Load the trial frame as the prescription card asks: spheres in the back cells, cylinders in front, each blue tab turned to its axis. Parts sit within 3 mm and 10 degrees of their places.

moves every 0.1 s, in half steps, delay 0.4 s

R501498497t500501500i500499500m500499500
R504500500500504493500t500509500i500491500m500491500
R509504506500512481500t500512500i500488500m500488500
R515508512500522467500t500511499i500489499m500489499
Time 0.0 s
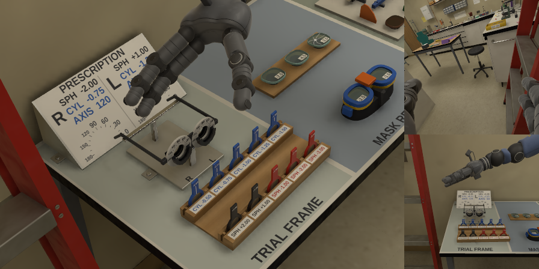C544 R488656430467532411418536544152t500408677i515590678m485590678e601578560

R521510518499530453500t500508499i500490499m500490499
R525512520496540446500t500507500i500489500m500489500e539464499
R524514523496548441500t500506500i500488500m500488500
R525514520495552439500t500506500i500488500m500488500
R525516520495556439500t500507500i500488500m500488500
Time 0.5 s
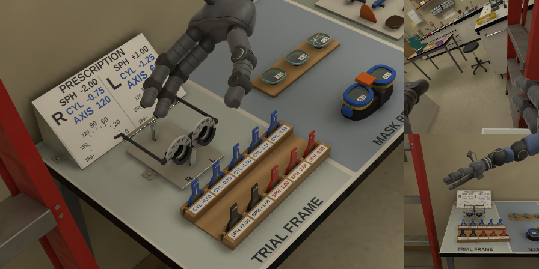C544 R489658432464537414428547551136t500420677i515578678m485578678e604577561

R523516521491558442500t500508500i500488500m500488500e527452478
R523514521489562445500t500508500i500488500m500488500e522452474
R522512519487564449500t500509500i500488500m500488500e517456475
R523512518485566450500t500509500i500488500m500488500e512460474
R522514519482568452500t500510500i500488500m500488500e507464474
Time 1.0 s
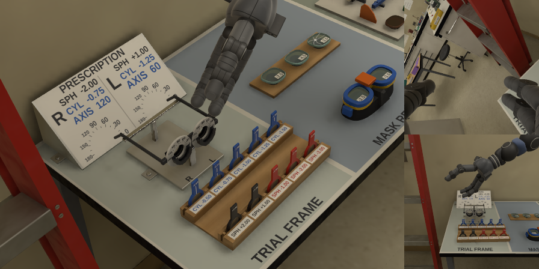C544 R496663440452557433498576565105t500431677i515559678m485559678e614566559

R522516519478570455500t500510500i500488500m500488500e506466475
R523516521476570458500t500510500i500495500m500495500e505472478
R523516521473572461500t500512500i500495500m500495500e504478483
R521514522469574463500t500512500i500496500m500496500e503484486
R523516521468574464500t500512500e504488491
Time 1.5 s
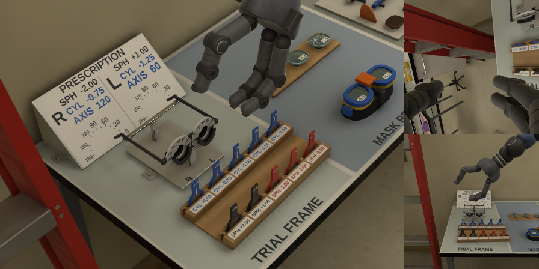C544 R502668447447571454566569531073t500445677i515541678m485541678e618554552

R523518521466574465500t500503499i500496499m500496499e505496497
R522516524465574468500t500509498i500491498m500491498e508502505
R523516525462574470500t500503500i500498500m500498500e511508514
R525516524459574469500t500508499i500496500m500496500e515514519
R525518524456574469500t500499501i500504501m500504501e519522526
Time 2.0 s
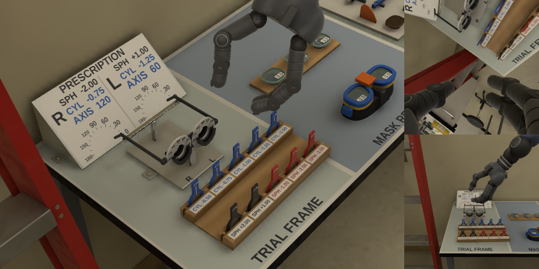C544 R508672454447578467584543466051t500461677i515534678m485534678e619549548

R524518527456572471500e525528532
R523518528455570470500e529532538
R524518527454570468500e532540543
R525518529454568468500e539546546
R527520531454568468500e546550549
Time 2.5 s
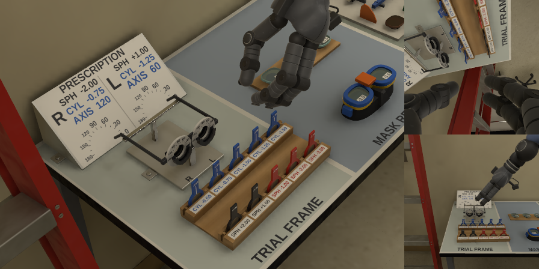C544 R515678462450582473538493408040t500468676i515530678m485530678e623551552

R525518529457560470500e546574561
R522516527462550474500e544584562
R517514523470536479500
R511508514480526484500
R508504505489514490500
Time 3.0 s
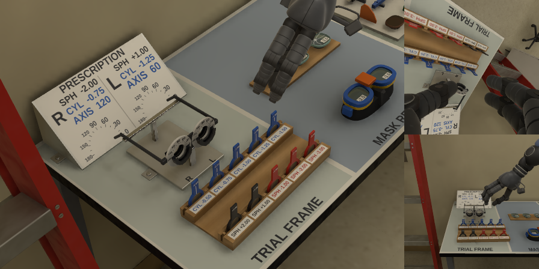C544 R522684471455583467468451419044t500466677i515532678m485532678e632561562

hold
hold
hold
hold
R501496497
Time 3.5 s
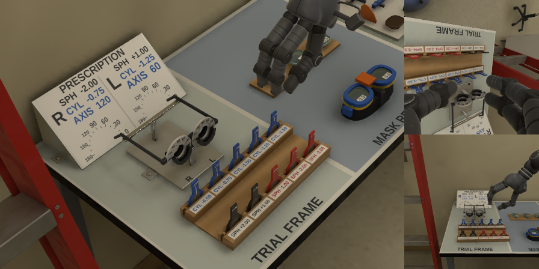C544 R526687475458582461442443442044t500466677i515532678m485532678e640574572

R501494494
R501496494500502500500
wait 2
R501500497501498502500t500501500
R504512495504488502500t500509500i500491500m500491500
R508528490508476505500t500512500i500488500m500488500
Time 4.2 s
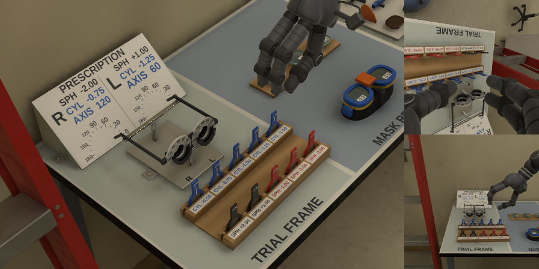C544 R526687475457582462442443442044t500466677i515532678m485532678e640574572

R511546488511462510500t500511500i500488500m500488500e482526509
R515560486514450515500t500505498i500496499m500496499e477532512
R514570489515442519500t500503500i500498500m500498500e474544514
R512574490513436520500t500505499i500496499m500496499e471554518
R509568492510442520500t500511497i500491498m500491498e479578527
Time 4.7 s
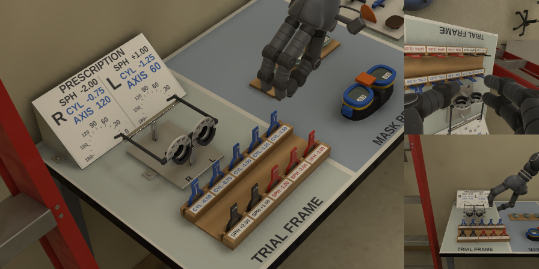C544 R527690474459582460448443436031t500473677i515526678m485526678e639576573

R504558495509454518500t500501500i500499500m500499500e492594536
R505544497505472511500t500496501i500502501m500502501e500586531
R502530496502488506500e498556515
R500514496501496502500t500497501e497524507
hold
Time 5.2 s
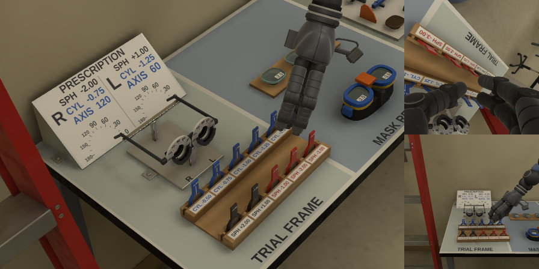C544 R530709472470582451498448415012t500483675i515517677m485517677e631589577

R501498497
hold
R502500499t500503500i500496500m500496500
R501512497t500504500
R501526494t500504500i500495500m500495500
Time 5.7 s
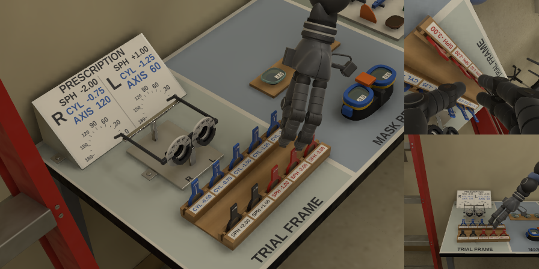C544 R531716471472581449513450414017t500479676i515519678m485519678e629601581

R501526494t500504500i500495500m500495500
R501516497t500504500i500495500m500495500
R501506497t500504500i500495500m500495500
Rt500504500i500495500m500495500
Rt500504500i500496500m500496500
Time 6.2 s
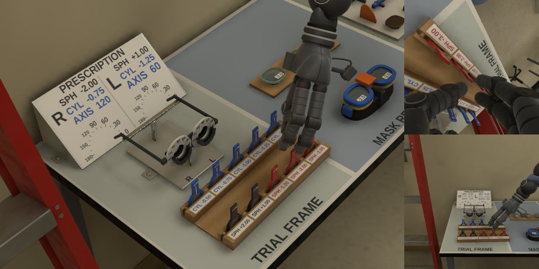C544 R531720471473581449513450414010t500483676i515515678m485515678e628603581

Rt500504500i500497500m500497500
Rt500502499i500498499m500498499
Rt500506497i500494497m500495498
Rt500511494i500489495m500491496
Rt500512494m500492496
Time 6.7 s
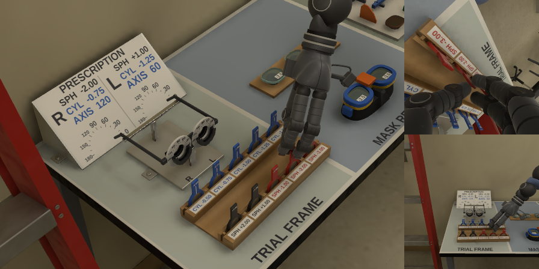C544 R531722471472581449513450414000t500488676i515509678m485508678e628605582

R501496497i500489496m500492497
R501486497i500489495
R501470497m500494497e513484499
R502450499m500494497e521470496
R501434497e526464496
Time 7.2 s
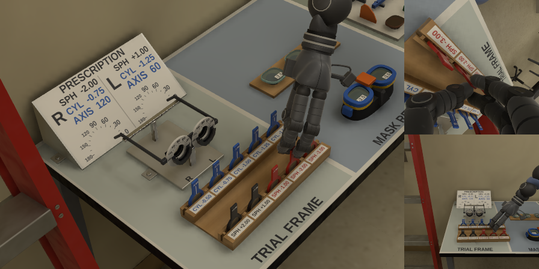C544 R531722471472581449513450414000t500492675i515507677m485503676e628605582

R496410498e531454492
R486396500500502500500e530446488
R454404503e504450483
R422428504499502498500e467464478
R399460505499502498500e440482476
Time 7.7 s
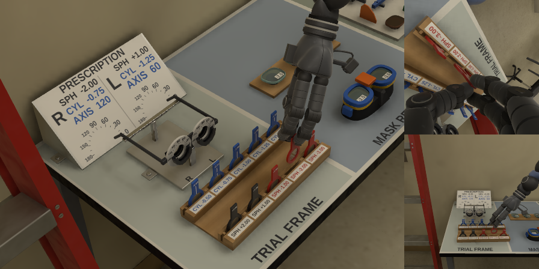C544 R531712471472581449513450414000t500492675i515507677m485503676e631599581

R388484507500502500500e427498478
R385496509e421504477
R385498509501504502500e422506474
R387500508e422512474
R391502508501504502500e423516473
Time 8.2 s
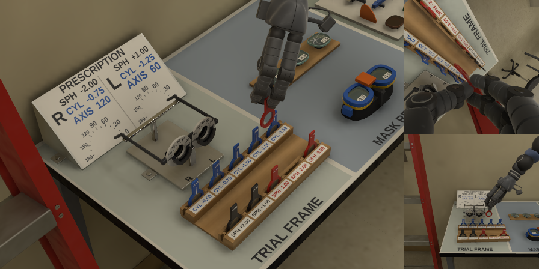C544 R516691473472581449511450414000t500492675i515507677m485503676e627587575

R413520505e437522479
R440538503e452530488
R471540502499502503500e473530498
R493534500e489524505
R502520499
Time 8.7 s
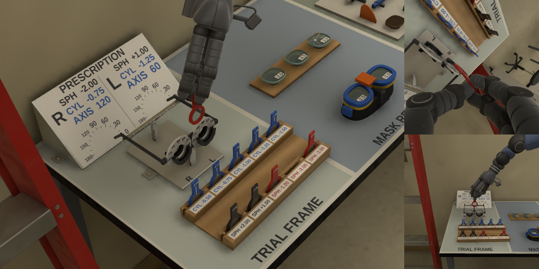C544 R484691476471581449509450414000t500492675i515507677m485503676e604587567

hold
hold
hold
R501500497
R501504494
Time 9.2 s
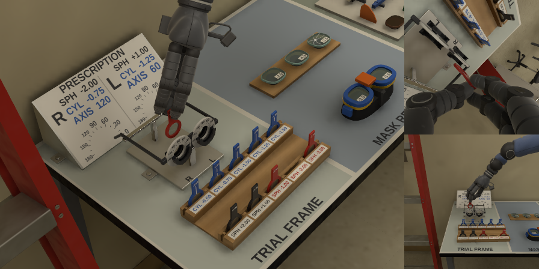C544 R476700477470581449509449414000t500492675i515507677m485503676e596593565

R501508494501502502500
R501508494
R501508494501500502500
R501508494
R501508494
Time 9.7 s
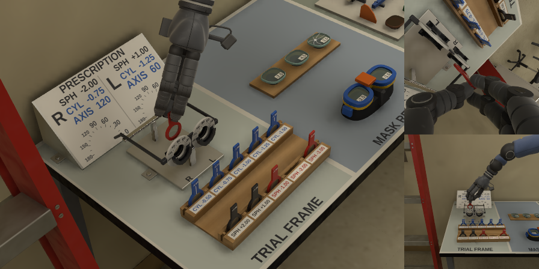C544 R476701476470581450509450414000t500492675i515507677m485503676e596593565

R501508494499500503500
R501508494
R501508494
R500508496
R501508497
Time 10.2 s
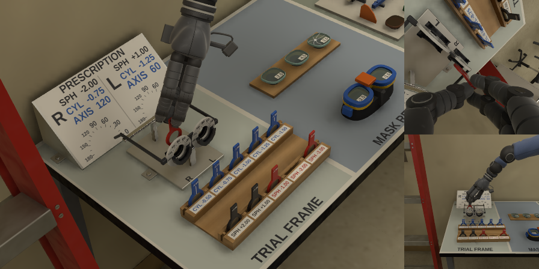C544 R476704475469581450509450414000t500492675i515507677m485503676e596595565

R501508497
R501508497
R501508497
R499508498
R499508498
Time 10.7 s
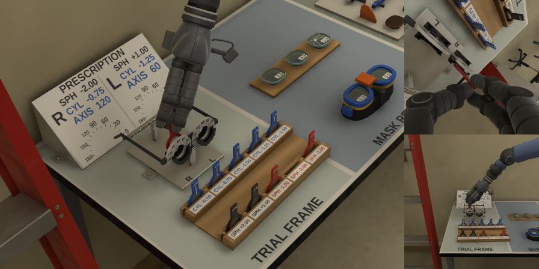C544 R476707475468580450509450414000t500492675i515507677m485503676e595597566

R501508497
R503506498e496502498
R502506499
R501504497
R501506497
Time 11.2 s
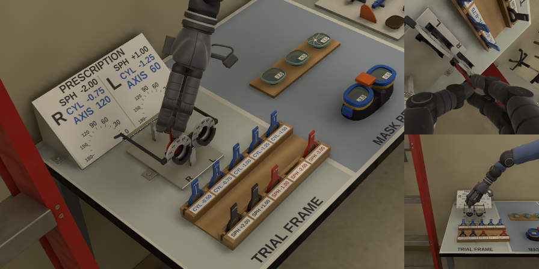C544 R476710475468580450509450414000t500492675i515507677m485503676e595599566

hold
R501496497
Rt500510496i500488495
hold
R501498497
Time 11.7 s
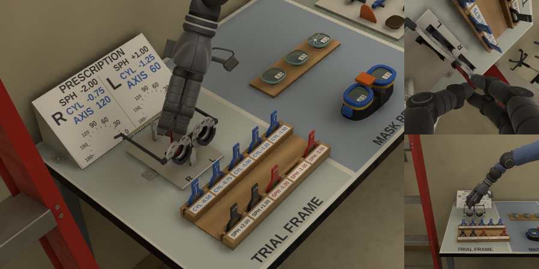C544 R476712475468580450509450414000t500492675i515507677m485503676e594599566

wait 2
Rt500506497i500493497m500496498
R501496497t500501500i500499500m500499500
Rt500499500i500501500m500501500
Rt500497500i500503500m500503500
Rt500496500i500504500m500504500
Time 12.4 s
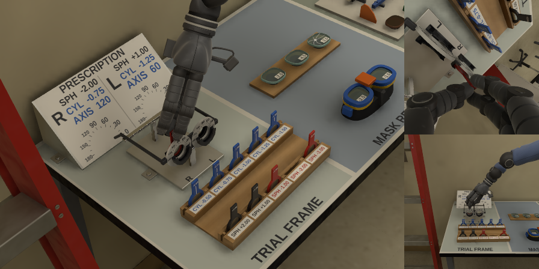C544 R476711475468580450509450414000t500492675i515507677m485503676e594599566

Rt500492500i500508500m500510500
Rt500492501i500508500m500510501
Rt500496501i500505500m500508501
Rm500505501
R501496497t500498500i500503500m500505501
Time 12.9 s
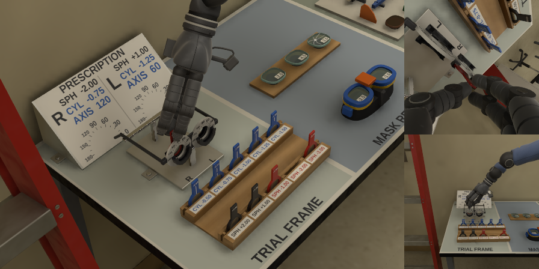C544 R476711475468580450509450414000t500488676i515510678m485505676e594599566

R501482497t500497500
R504464495
R519450485
R538446471502498499500e524468501
R561466454m500501500e524476504
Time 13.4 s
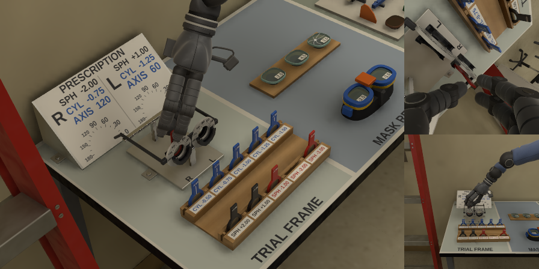C544 R476711475468580450509450414014t500481676i515518678m485517678e594599566

R577492442501496497500e521490508
R583508437499496498500e518500510
R583512437499496498500e515504509
R583518440499496498500e510508508
R578530443501496497500e502516506
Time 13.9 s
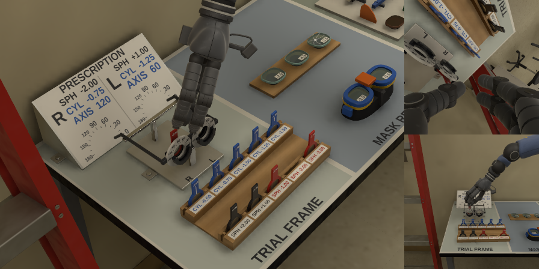C544 R486701468469581450510451414017t500479677i515519678m485519678e600592566

R558542456501496497500e493526507
R534552471e485536507
R516548485e488532508
R507536493500498500500
R503516498
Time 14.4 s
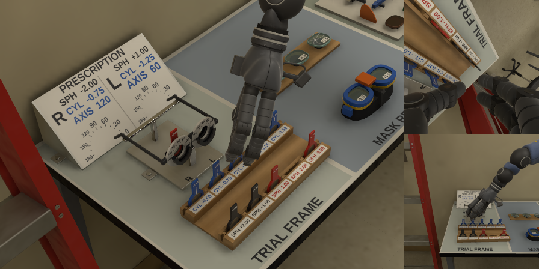C544 R508707452471581449512451414018t500479677i515519678m485519678e602593568

R502502499
R501498497
hold
hold
hold
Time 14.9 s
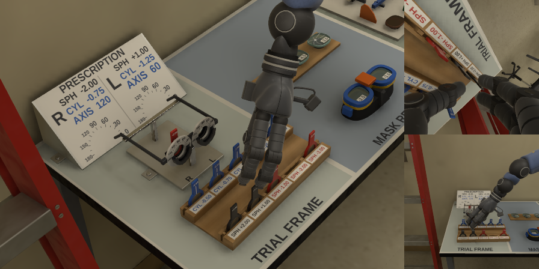C544 R512717450472581449513450414018t500479677i515519678m485519678e599599569

R499512498t500505500i500495500m500495500
R499524498
R501524497t500505500i500495500m500495500
R501516497t500505500i500495500m500495500
R501508497t500505500i500495500m500495500
Rt500505500i500495500m500495500
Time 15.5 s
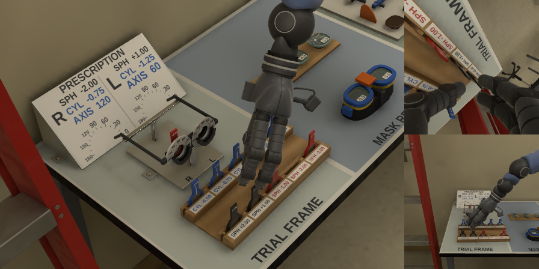C544 R511718450472581449513450414016t500480677i515518678m485519678e599600569

Rt500505500i500495500m500495500
Rt500502499i500498499m500498499
Rt500507497i500495498m500495498
Rt500511494i500491495m500492496
Rt500513494i500489495m500491496
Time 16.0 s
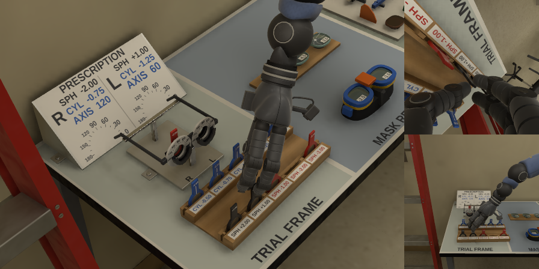C544 R511722450472581449513450414000t500488677i515511678m485511678e597604569

hold
R501496497t500510495
R501486497i500489496
R501474497e510484501
R501456497e514474500
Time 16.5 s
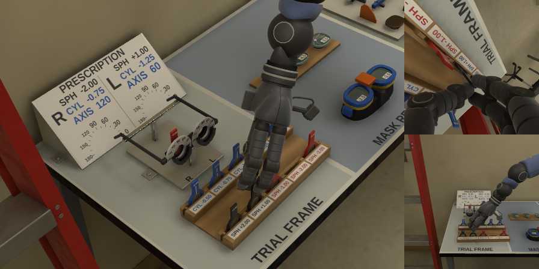C544 R511722450472581449513450414000t500493675i515508677m485505676e597604569

R499438498e522462500
R500418500499502498500e528454496
R496404505i500489495e538446497
R483406522e542450499
R470418543500502500500e543462504
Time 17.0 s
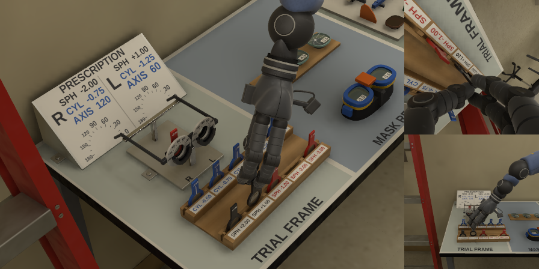C544 R511718450472581449513450414000t500493675i515508678m485505676e599600569

R458448565e538484511
R448476578500502500500e524502511
R442492584500502500500e515512512
R443498586e508514509
R445502585500502500500e504514507
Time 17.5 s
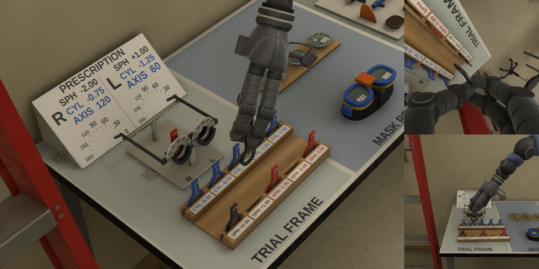C544 R508694455472581449511450414000t500493675i515508677m485505676e609586568

R448508578e495514503
R463526557503504501500
R477544531
R491544513501502502500
R498532501
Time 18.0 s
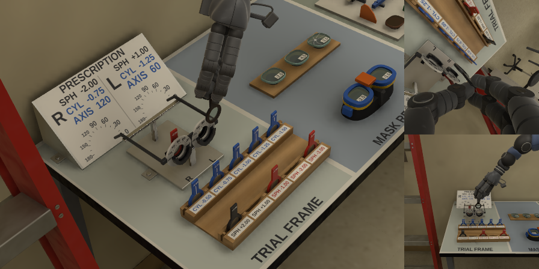C544 R493691479471581449510449415000t500493675i515508677m485505676e613587570

R501516497
hold
hold
hold
R502502496
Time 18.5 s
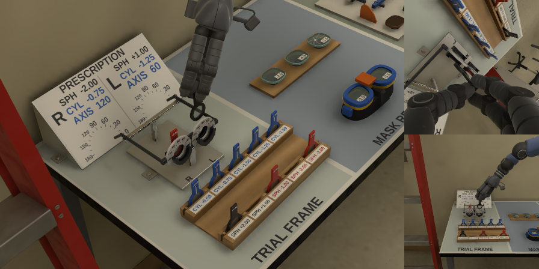C544 R487701488470581449509449414000t500493675i515508677m485504676e610593572

R502506496
R502508496
R502508496
R501508494
R501508494
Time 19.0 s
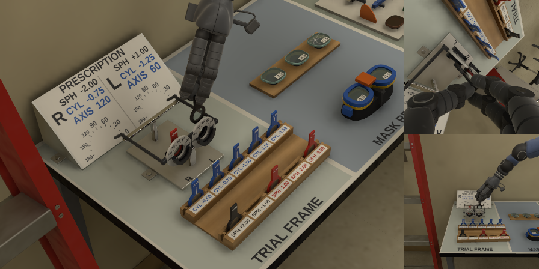C544 R487702488470581450508450414000t500493675i515508677m485504676e610594572

R501508497e498504501
R501508497
R501508497
R501508497
R501508497
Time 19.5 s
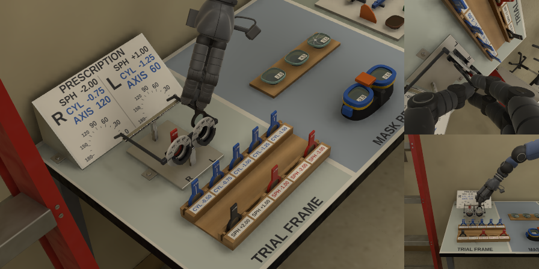C544 R487704487470581449509450414000t500493675i515508677m485504676e609596572

R501508497
R501508497t500509496i500488494
R501506497
R501506497
R501508497
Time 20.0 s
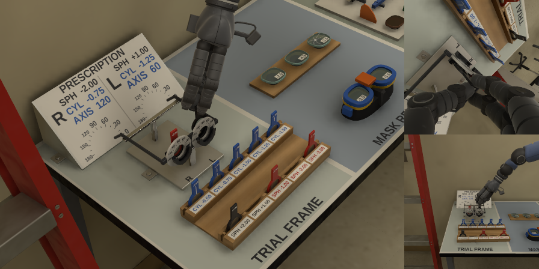C544 R487707487470581450508450414000t500493675i515508677m485504676e608597572

R501508497
R501506497
R501504497
R501504497
R501498497
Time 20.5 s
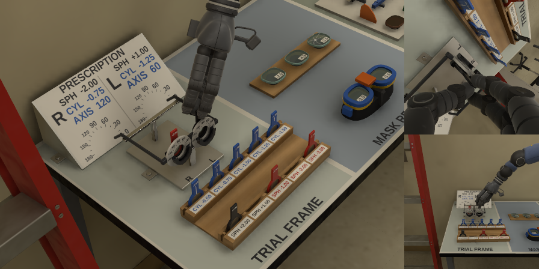C544 R487710487470581450508450414000t500493675i515508677m485504676e607598572

hold
hold
hold
hold
hold
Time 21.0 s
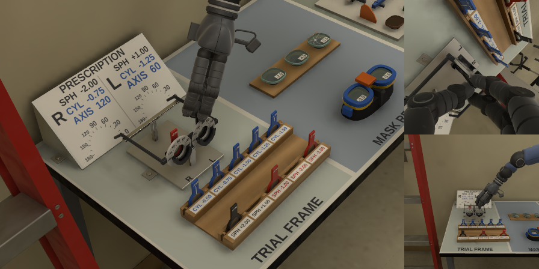C544 R488711487470581450509450414000t500493675i515508677m485504676e607599573

Ri500489495
R502496499t500504498i500495498m500497499
Rt500499500i500501500m500501500
R501496497t500498500i500502500m500502500
Rt500497500i500503500m500503500
Rt500496500i500503500m500504500
Rt500493501i500506500m500508501
Rt500493501i500506500m500508501
hold
R501496497t500496500m500505501
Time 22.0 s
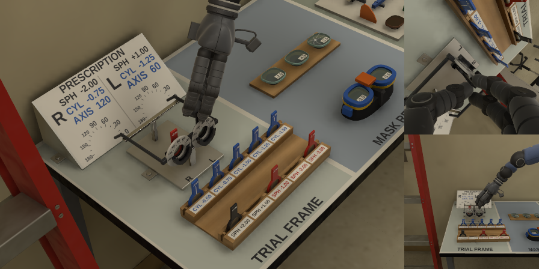C544 R488711487470581450509450414000t500491675i515510677m485506676e607599573

R501482497501498502500t500496500i500503500m500505501
R501466494502496503500i500503501
R504462491513482509500
R504466488525462517500e482440469
R506470480536444522500
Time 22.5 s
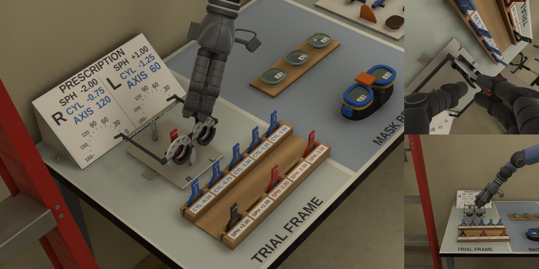C544 R488711487470581450508450414011t500482676i515517677m485515677e607599573

R509476473539436525500
R510482470540434522500e460422440
R512490471541432519500e454422432
R513496468540430518500e453426426
R513500468537428514500e452456440
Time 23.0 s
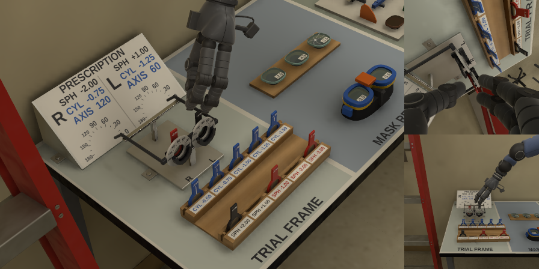C544 R488704486472584454531463413017t500479676i515519678m485519678e605586567

R511500469537428510500e450470444
R511502472535428506500e449458428
R510504470535426504500
R511504469533424500500
R511504469531424497500e449476428
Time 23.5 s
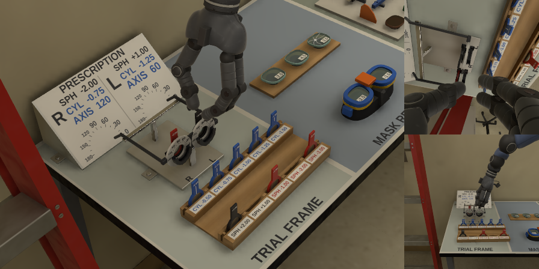C544 R492701478480594473587505451017t500479676i515519678m485519678e594567549

R512508474530426495500e449486431
R510512475528424492500e449476412
R509512473526424488500e450468395
R509516473524424485500e450474392
R508518476523424483500e450492406
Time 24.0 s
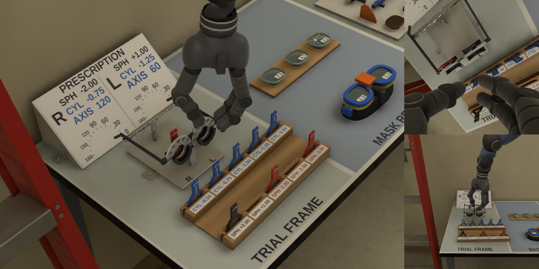C544 R495703471490599494597511523017t500479676i515519678m485519678e580556528

R507524481520424480500e448514429
R505528485519424478500e445534450
R504528488515432479500e449538461
R502526489512444481500e456542478
R501522490508462486500e463542495
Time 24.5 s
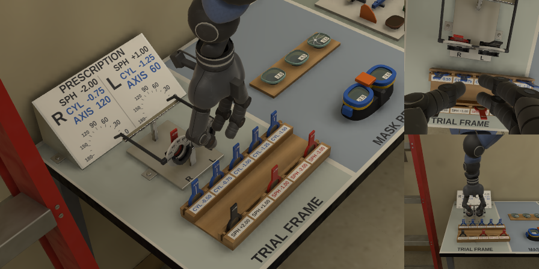C544 R497707465500599513556489582017t500479676i515519678m485519678e567549501

R503522493505480492500e472538504
R502514496502492496500e484524505
hold
hold
hold
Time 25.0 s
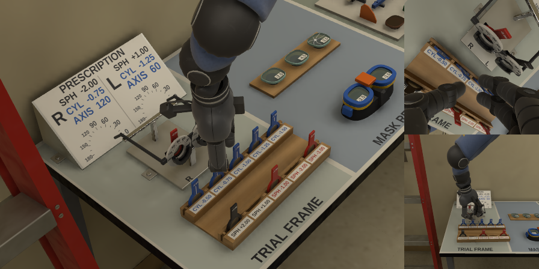C544 R498715463506596527500473596017t500479676i515519678m485519678e556559493

R499510498t500502500i500497499m500498500
R498522497t500504500i500494499m500496500
R498522497i500495500m500495500
R499514498t500504500i500496500m500495500
R502506499t500504500i500496500m500495500
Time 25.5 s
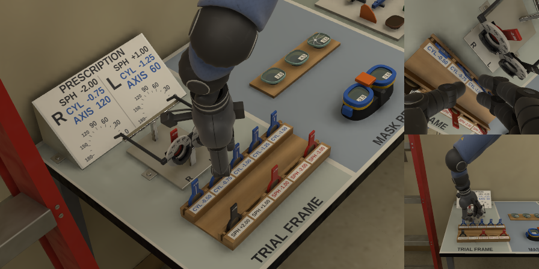C544 R499717462507596528496472596017t500479676i515519678m485519678e554561494

Rt500504500i500495500m500495500
Rt500504500m500495500
Rt500504500i500495500m500495500
Rt500504500
Rt500499500i500499500m500499500
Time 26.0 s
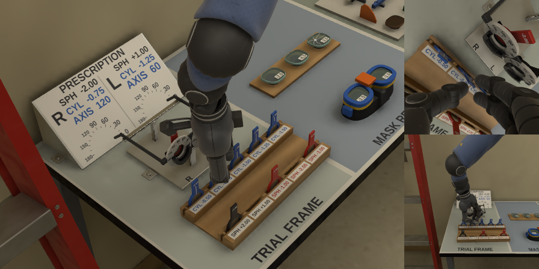C544 R498721462507596528496472596006t500485676i515513678m485513678e551565494

Rt500504498i500496498m500497498
Rt500510495i500492496m500493496
R501496497t500514493i500490495m500491495
R501486497t500511495m500492497
R501474497501500502500i500490496
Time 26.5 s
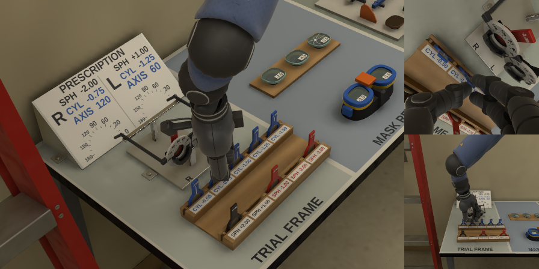C544 R498721462507596528496472596000t500489676i515509678m485507678e551565494

R504458500499498506500
R509446499497498514500
R517438504490498530500
R521436508484496541500e595448594
R517432515480496543500e608448595
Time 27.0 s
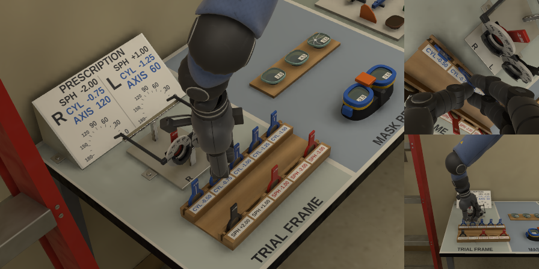C544 R498720462507596528497472596000t500492675i515507677m485503676e553563494

R508432516476496541500e610464603
R483444525473498532500e597500616
R446460539470502517500
R431492544472502501500
R440524533479502490500
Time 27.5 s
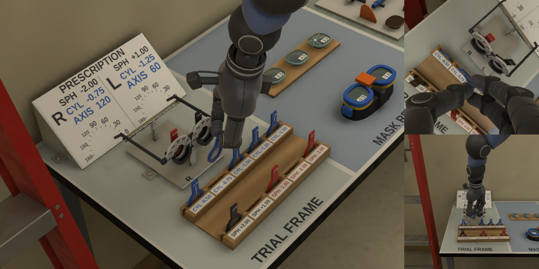C544 R501705464482596520500479598000t500492675i515507677m485503676e573549511

R465540515487502487500
R485536502494500490500
R497522499496500493500
R502508499i500490495
hold
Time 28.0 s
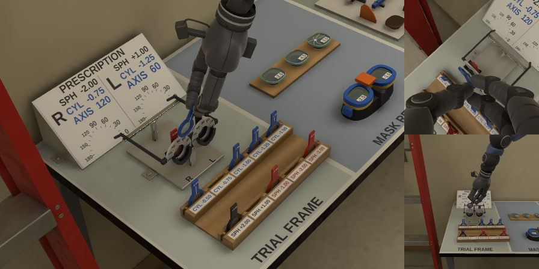C544 R490696473466594497502504600000t500492675i515507677m485503676e587557535

R501498497501500502500
Ri500490496
hold
R501500497e495500496
R499504498501500497500
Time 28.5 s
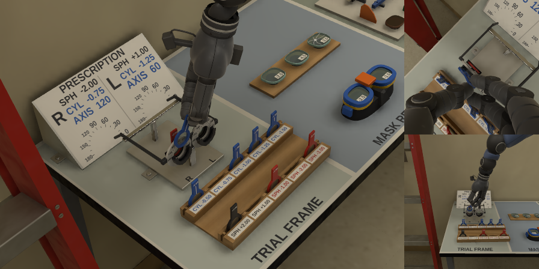C544 R487703474474596492503509600000t500492675i515507677m485503676e584562537

R496508498500500496500
R497510499500502496500
R497508499
R499506498501500497500
R499506498500500496500
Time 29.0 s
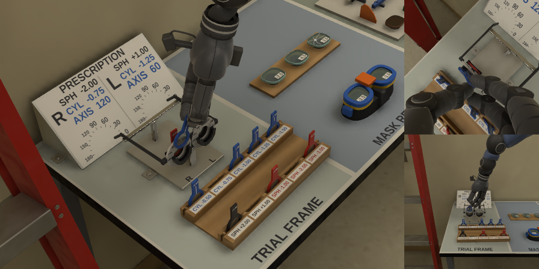C544 R487703474473596492503509600000t500492675i515507677m485503676e583561536

R499508498
R499508498
R499508498
R501508497
R501508497
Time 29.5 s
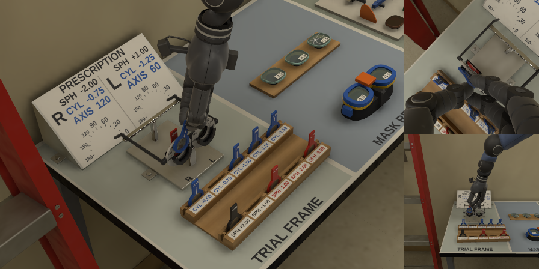C544 R486706474477597492504509600000t500492675i515507677m485503676e580563535

R501508497
R501508497i500489495
R501508497
R501508497
R501508497
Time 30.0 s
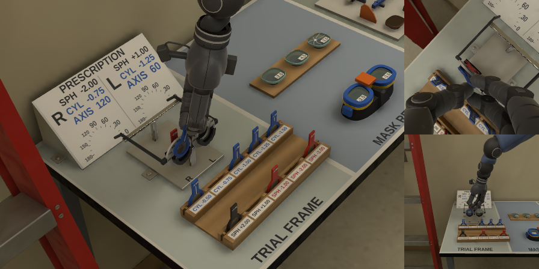C544 R486709474478597492505509599000t500492675i515507677m485503676e579565536

R501506497
R501504497
R501498497
hold
hold
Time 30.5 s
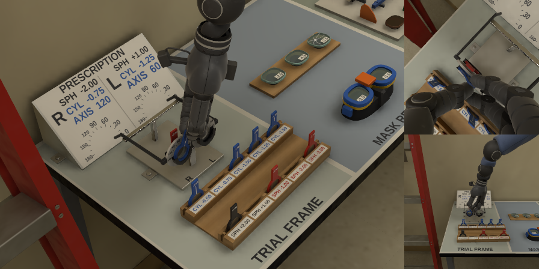C544 R486712474478597492505509599000t500492675i515507677m485503676e578567536

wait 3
Ri500490495
R500496496t500505498i500495498m500497499
Rt500499500i500501500m500501500
R501496497t500498500i500501500m500502500
Rt500497500i500503500m500503500
Rt500496500i500504500m500504500
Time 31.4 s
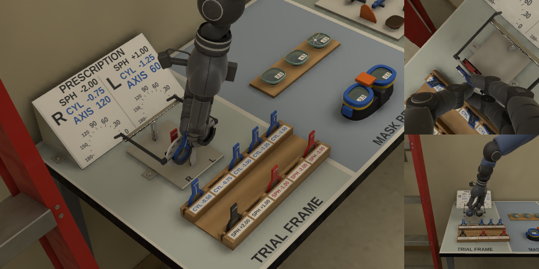C544 R486713474478597492505509599000t500492675i515507677m485503676e578568536

Rt500493501i500508500m500509501
Rt500493501m500509501
Rt500496501m500508502
Rm500505501
R499496498t500497501i500503501m500505501
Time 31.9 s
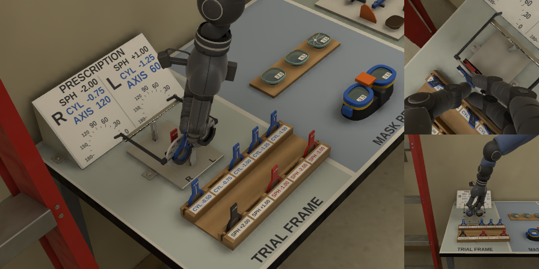C544 R486712474478597492504509599000t500488675i515510677m485506676e578567536

R499480498t500497500
R503462498501500497500m500503500
R520446502507500493500
R539440509517498487500i500501500
R566460518524496482500
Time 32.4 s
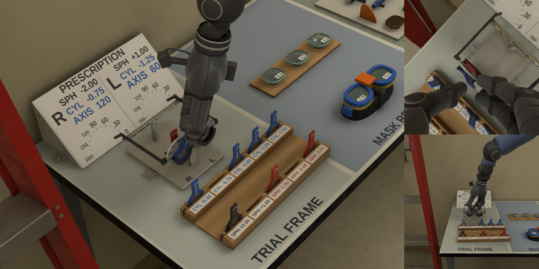C544 R486712474478597492505509599014t500481677i515518678m485517678e578567536

R590492523528496477500e494448438
R601516528532496475500
R597530526531496473500
R573546518525496477500
R544556510520498483500e439534463
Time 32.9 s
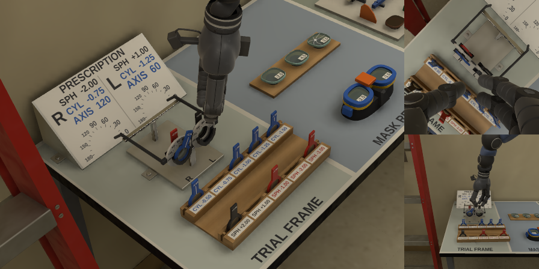C544 R497701478488599504503496600018t500479676i515519678m485519678e582555529

R522552505514498489500e446556497
R510540501507500493500e461550510
R504520500
R502504496
hold
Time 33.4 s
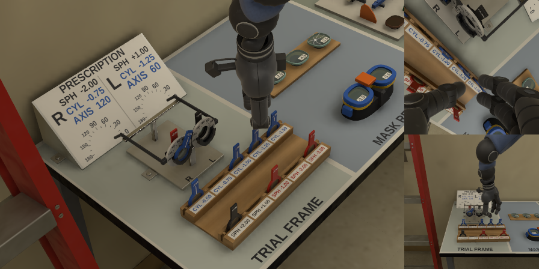C544 R517712484506596526497474596018t500479676i515519678m485519678e573552515

hold
R499514498500498500500t500503500i500496500m500497500
R498528497t500504500i500494500m500495500
R498526497t500504500
R501516497501500502500t500504500i500494500m500495500
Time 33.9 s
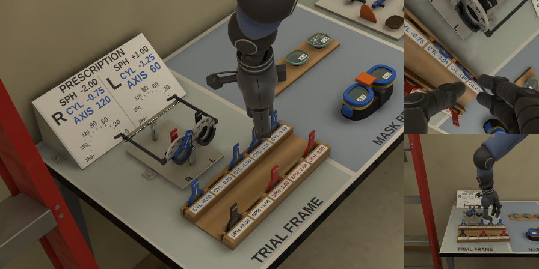C544 R518716484508596528497472596018t500479676i515519678m485519678e568558516

Rt500504500i500494500m500495500
R502500499t500504500i500494500m500495500
Rt500504500i500495499m500495500
Rt500504500m500495500
Rt500504500i500498500
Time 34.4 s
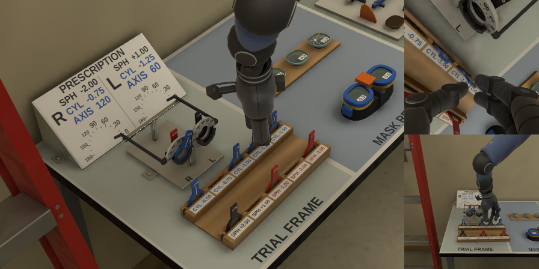C544 R517721484507596528496472596006t500484676i515513678m485514678e565562516

Rt500502499i500497499m500498499
Rt500506497i500493497m500495497
Rt500511494i500488495m500492496
R501496497t500512494i500488495m500492496
R501486497m500493497
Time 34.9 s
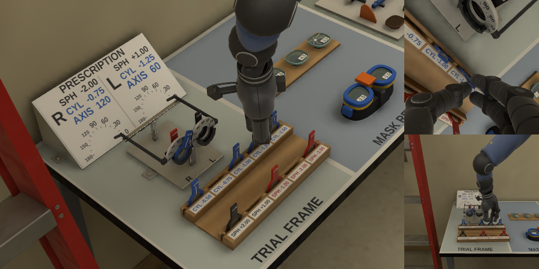C544 R517721484507596528496472596000t500489677i515508678m485507678e565563516

R501472497
R503454498499498506500
R509440499497498514500i500489495
R515428502492498531500e592450555
R519422504487496544500e624450580
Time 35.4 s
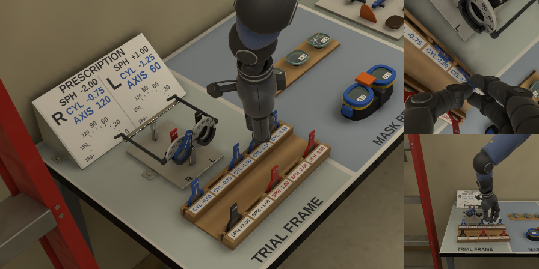C544 R517720484507596528496472596000t500491675i515506678m485503676e565562516

R502420506481496548500e635460582
R474424504476498544500e629486591
R440446503472500527500e585526588
R408478501469500510500e530556573
R408512501472502497500
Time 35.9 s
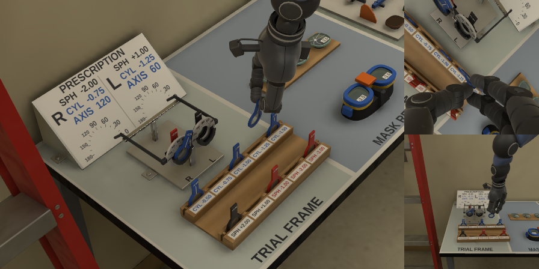C544 R520702485481596521500478598000t500491675i515506678m485503676e586550527

R434536501478502488500
R465544501485500488500
R487536499492500491500i500488495
R499520498
R501508497
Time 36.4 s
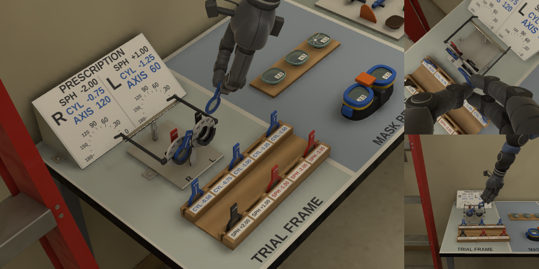C544 R501696486468595498503503600000t500491675i515506678m485503676e602555545

hold
hold
hold
R501500497499500498500
R499504498
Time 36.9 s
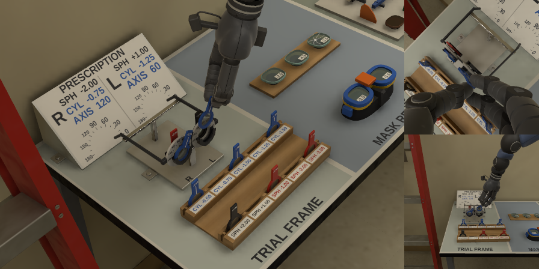C544 R498703486474596493503509600000t500491675i515506678m485503676e596563548

R499508498501502497500
R499508498501504497500
R499508498501502497500
R499508498501502497500
R499508498501502497500
R499508498501502497500e491506496
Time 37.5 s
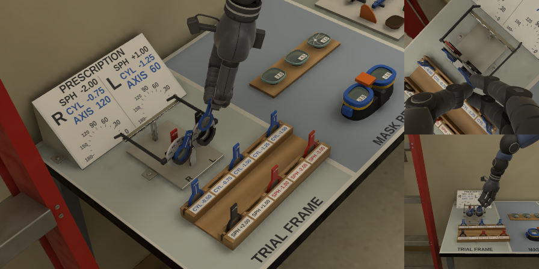C544 R498705486475597493504509600000t500491675i515506678m485503676e595564548

R499508498e492506498
R501506497e494508502
R501508497e495510503
R501510497e493512504
R501508497e496508505
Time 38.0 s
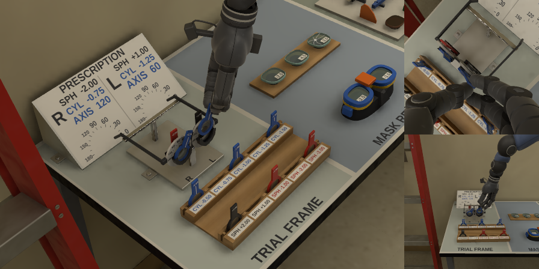C544 R497707486478597493507509599000t500491675i515506678m485503676e592565547

R501508497
R501508497
R501508497
R501508497
R501506497
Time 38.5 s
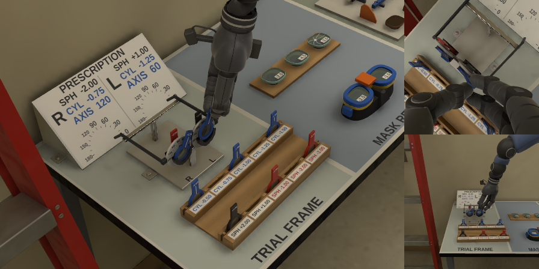C544 R497710486477597493506509599000t500491675i515506678m485503676e591567547

R501504497
R501498497
hold
hold
hold
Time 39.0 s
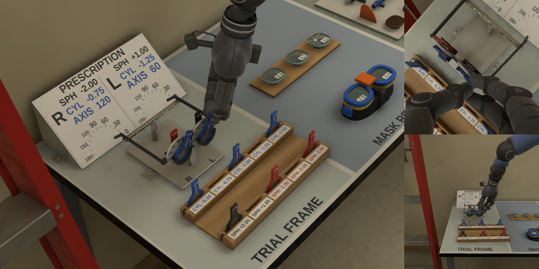C544 R497713486478597493506509599000t500491675i515506678m485503676e589568547

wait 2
R501496497t500509496i500489495m500495498
R501496497499500498500t500504499i500495498m500498499
Rt500499500i500501500m500501500
Rt500498500i500502500m500502500
Rt500497500i500503500m500503500
Rt500496500i500504500m500504500
Rt500492500i500510500m500509501
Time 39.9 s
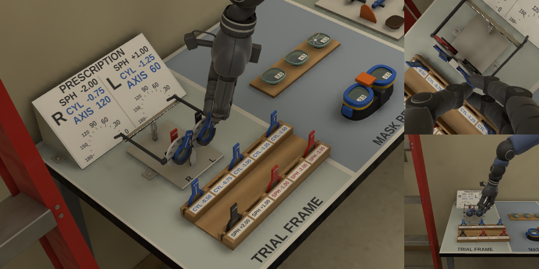C544 R497712486478597493507509599000t500490676i515506678m485503676e590568547

Rt500493501m500509502
Rt500497501i500506500m500508502
R502486499i500502500m500505501
R504468500501500502500
R503462486506502510500
R500470460514502526500
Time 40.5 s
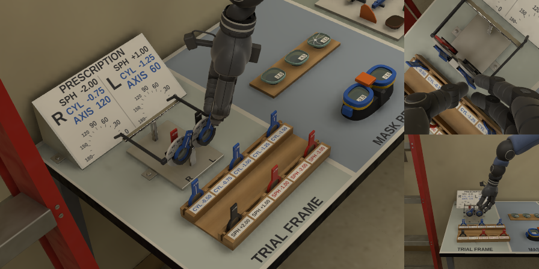C544 R497712486478597493507509599009t500482676i515515678m485511677e590568547

R495488439522502538500t500499500
R491508430526504545500e436486436
R490526435526504545500e409500420
R493546455523502540500e400524421
R494554475519502533500e405542437
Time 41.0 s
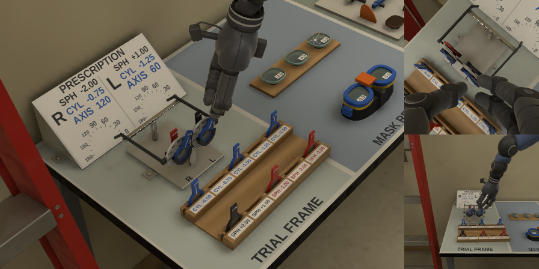C544 R498707485472596496507506600012t500482677i515517678m485516678e592564545

R496546490512502523500e430552469
R499530498507500515500e460552500
R500514500e484534508
Re496514505
hold
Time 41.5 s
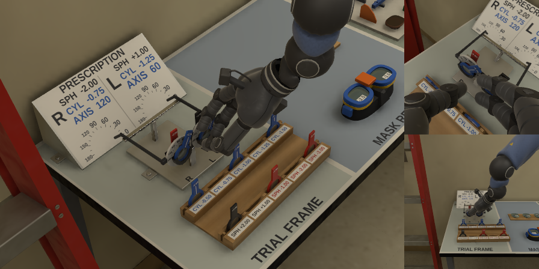C544 R494714470437576517511486599013t500481677i515517678m485516678e569566525

hold
R493502500
R486506504
R486498500
R490486492502500499500
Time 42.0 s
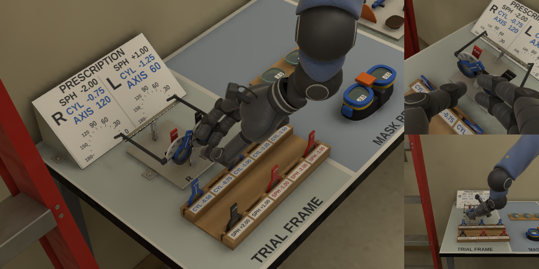C544 R494718471432571519511484598013t500481677i515517678m485516678e564572525

R491482486
R490484485
R490486485
R489486486
R488490484
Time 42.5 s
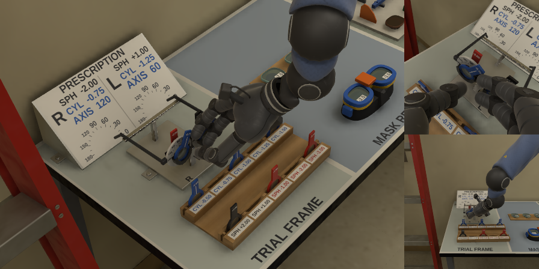C544 R491718471433571519511484598013t500481677i515517678m485516678e564572525

R488492484
R487494483
R488494484
R491496486
hold
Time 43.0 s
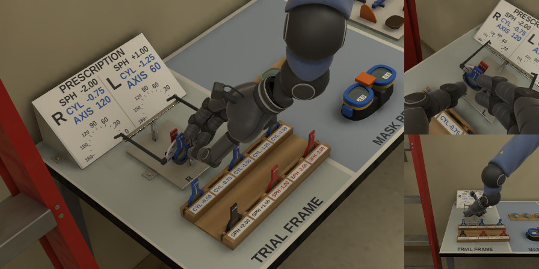C544 R488715467433571520511484598013t500481677i515517678m485516678e563570521

R514496491
R526492488
R520494490
hold
hold
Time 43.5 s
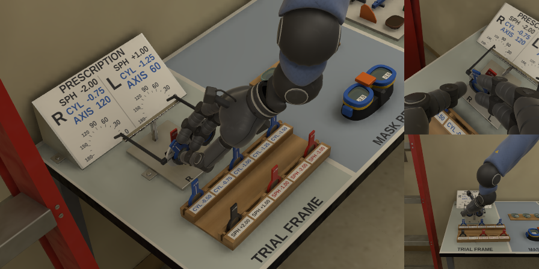C544 R485714464433571520511484598013t500481677i515517678m485516678e561570518

hold
R518490491t500496500i500504500m500505500e503488493
R537480484497506499500t500487500i500513500m500514500e505472478
R553464476490524495500t500480500i500520500m500521500e505452452
R561448473484542489500t500475500i500524500m500525500e511436436
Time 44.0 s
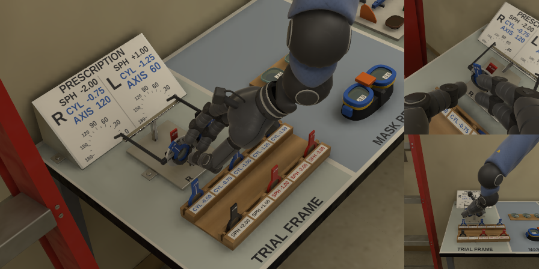C544 R488713463433571520511484598013t500481677i515517678m485516678e561569517

R558440475481548488500t500474500i500527500m500527500e522434446
R548442482480546491500t500473500i500528500m500528500e531444466
R536454489484536494500t500476500i500529500m500528500
R523468492491524496500t500475500i500527500m500523500
R512482492496512498500t500473499i500522500m500525500
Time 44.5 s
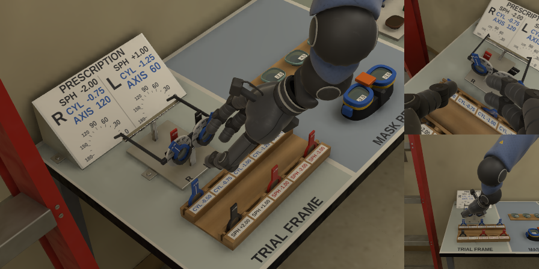C544 R499706459439575524527491596051t500462677i515536678m485536678e562558507

Rt500478500i500519500m500521500
Rt500490500i500513499
Rt500497500
Rt500497499m500501500
Rt500497499
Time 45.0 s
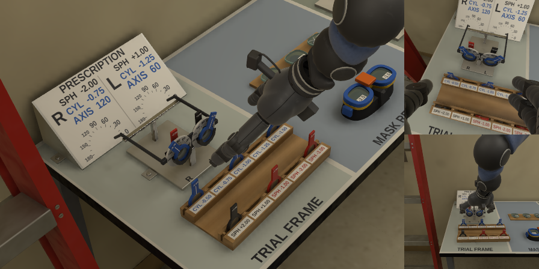C544 R508696456450581531552500585134t500421677i515578679m485577679e568548501

hold
hold
hold
hold
hold
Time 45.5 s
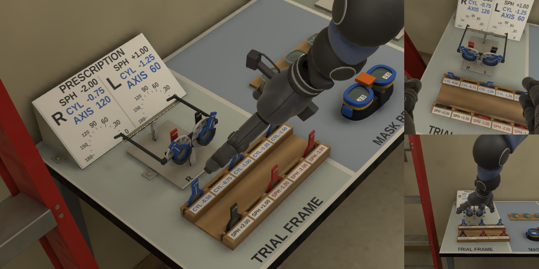C544 R508696456450581531552500585152t500407676i515590678m485591678e568547501

hold
hold
hold
hold
hold
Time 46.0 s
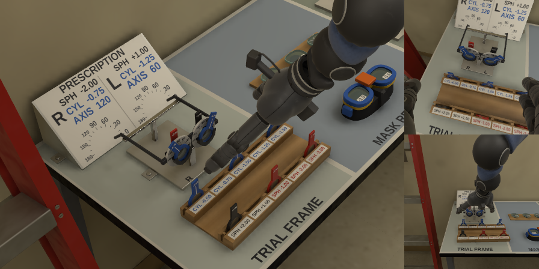C544 R508696456450581531552500585152t500407676i515590678m485591678e568547501

hold
hold
hold
hold
hold
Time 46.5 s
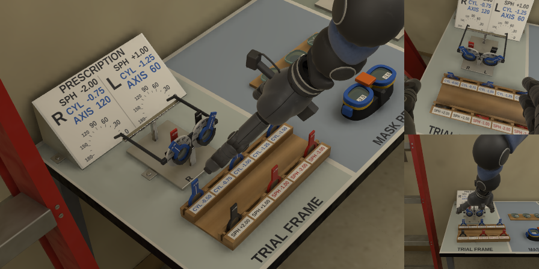C544 R508696456450581531552500585152t500407676i515590678m485591678e568547501

done
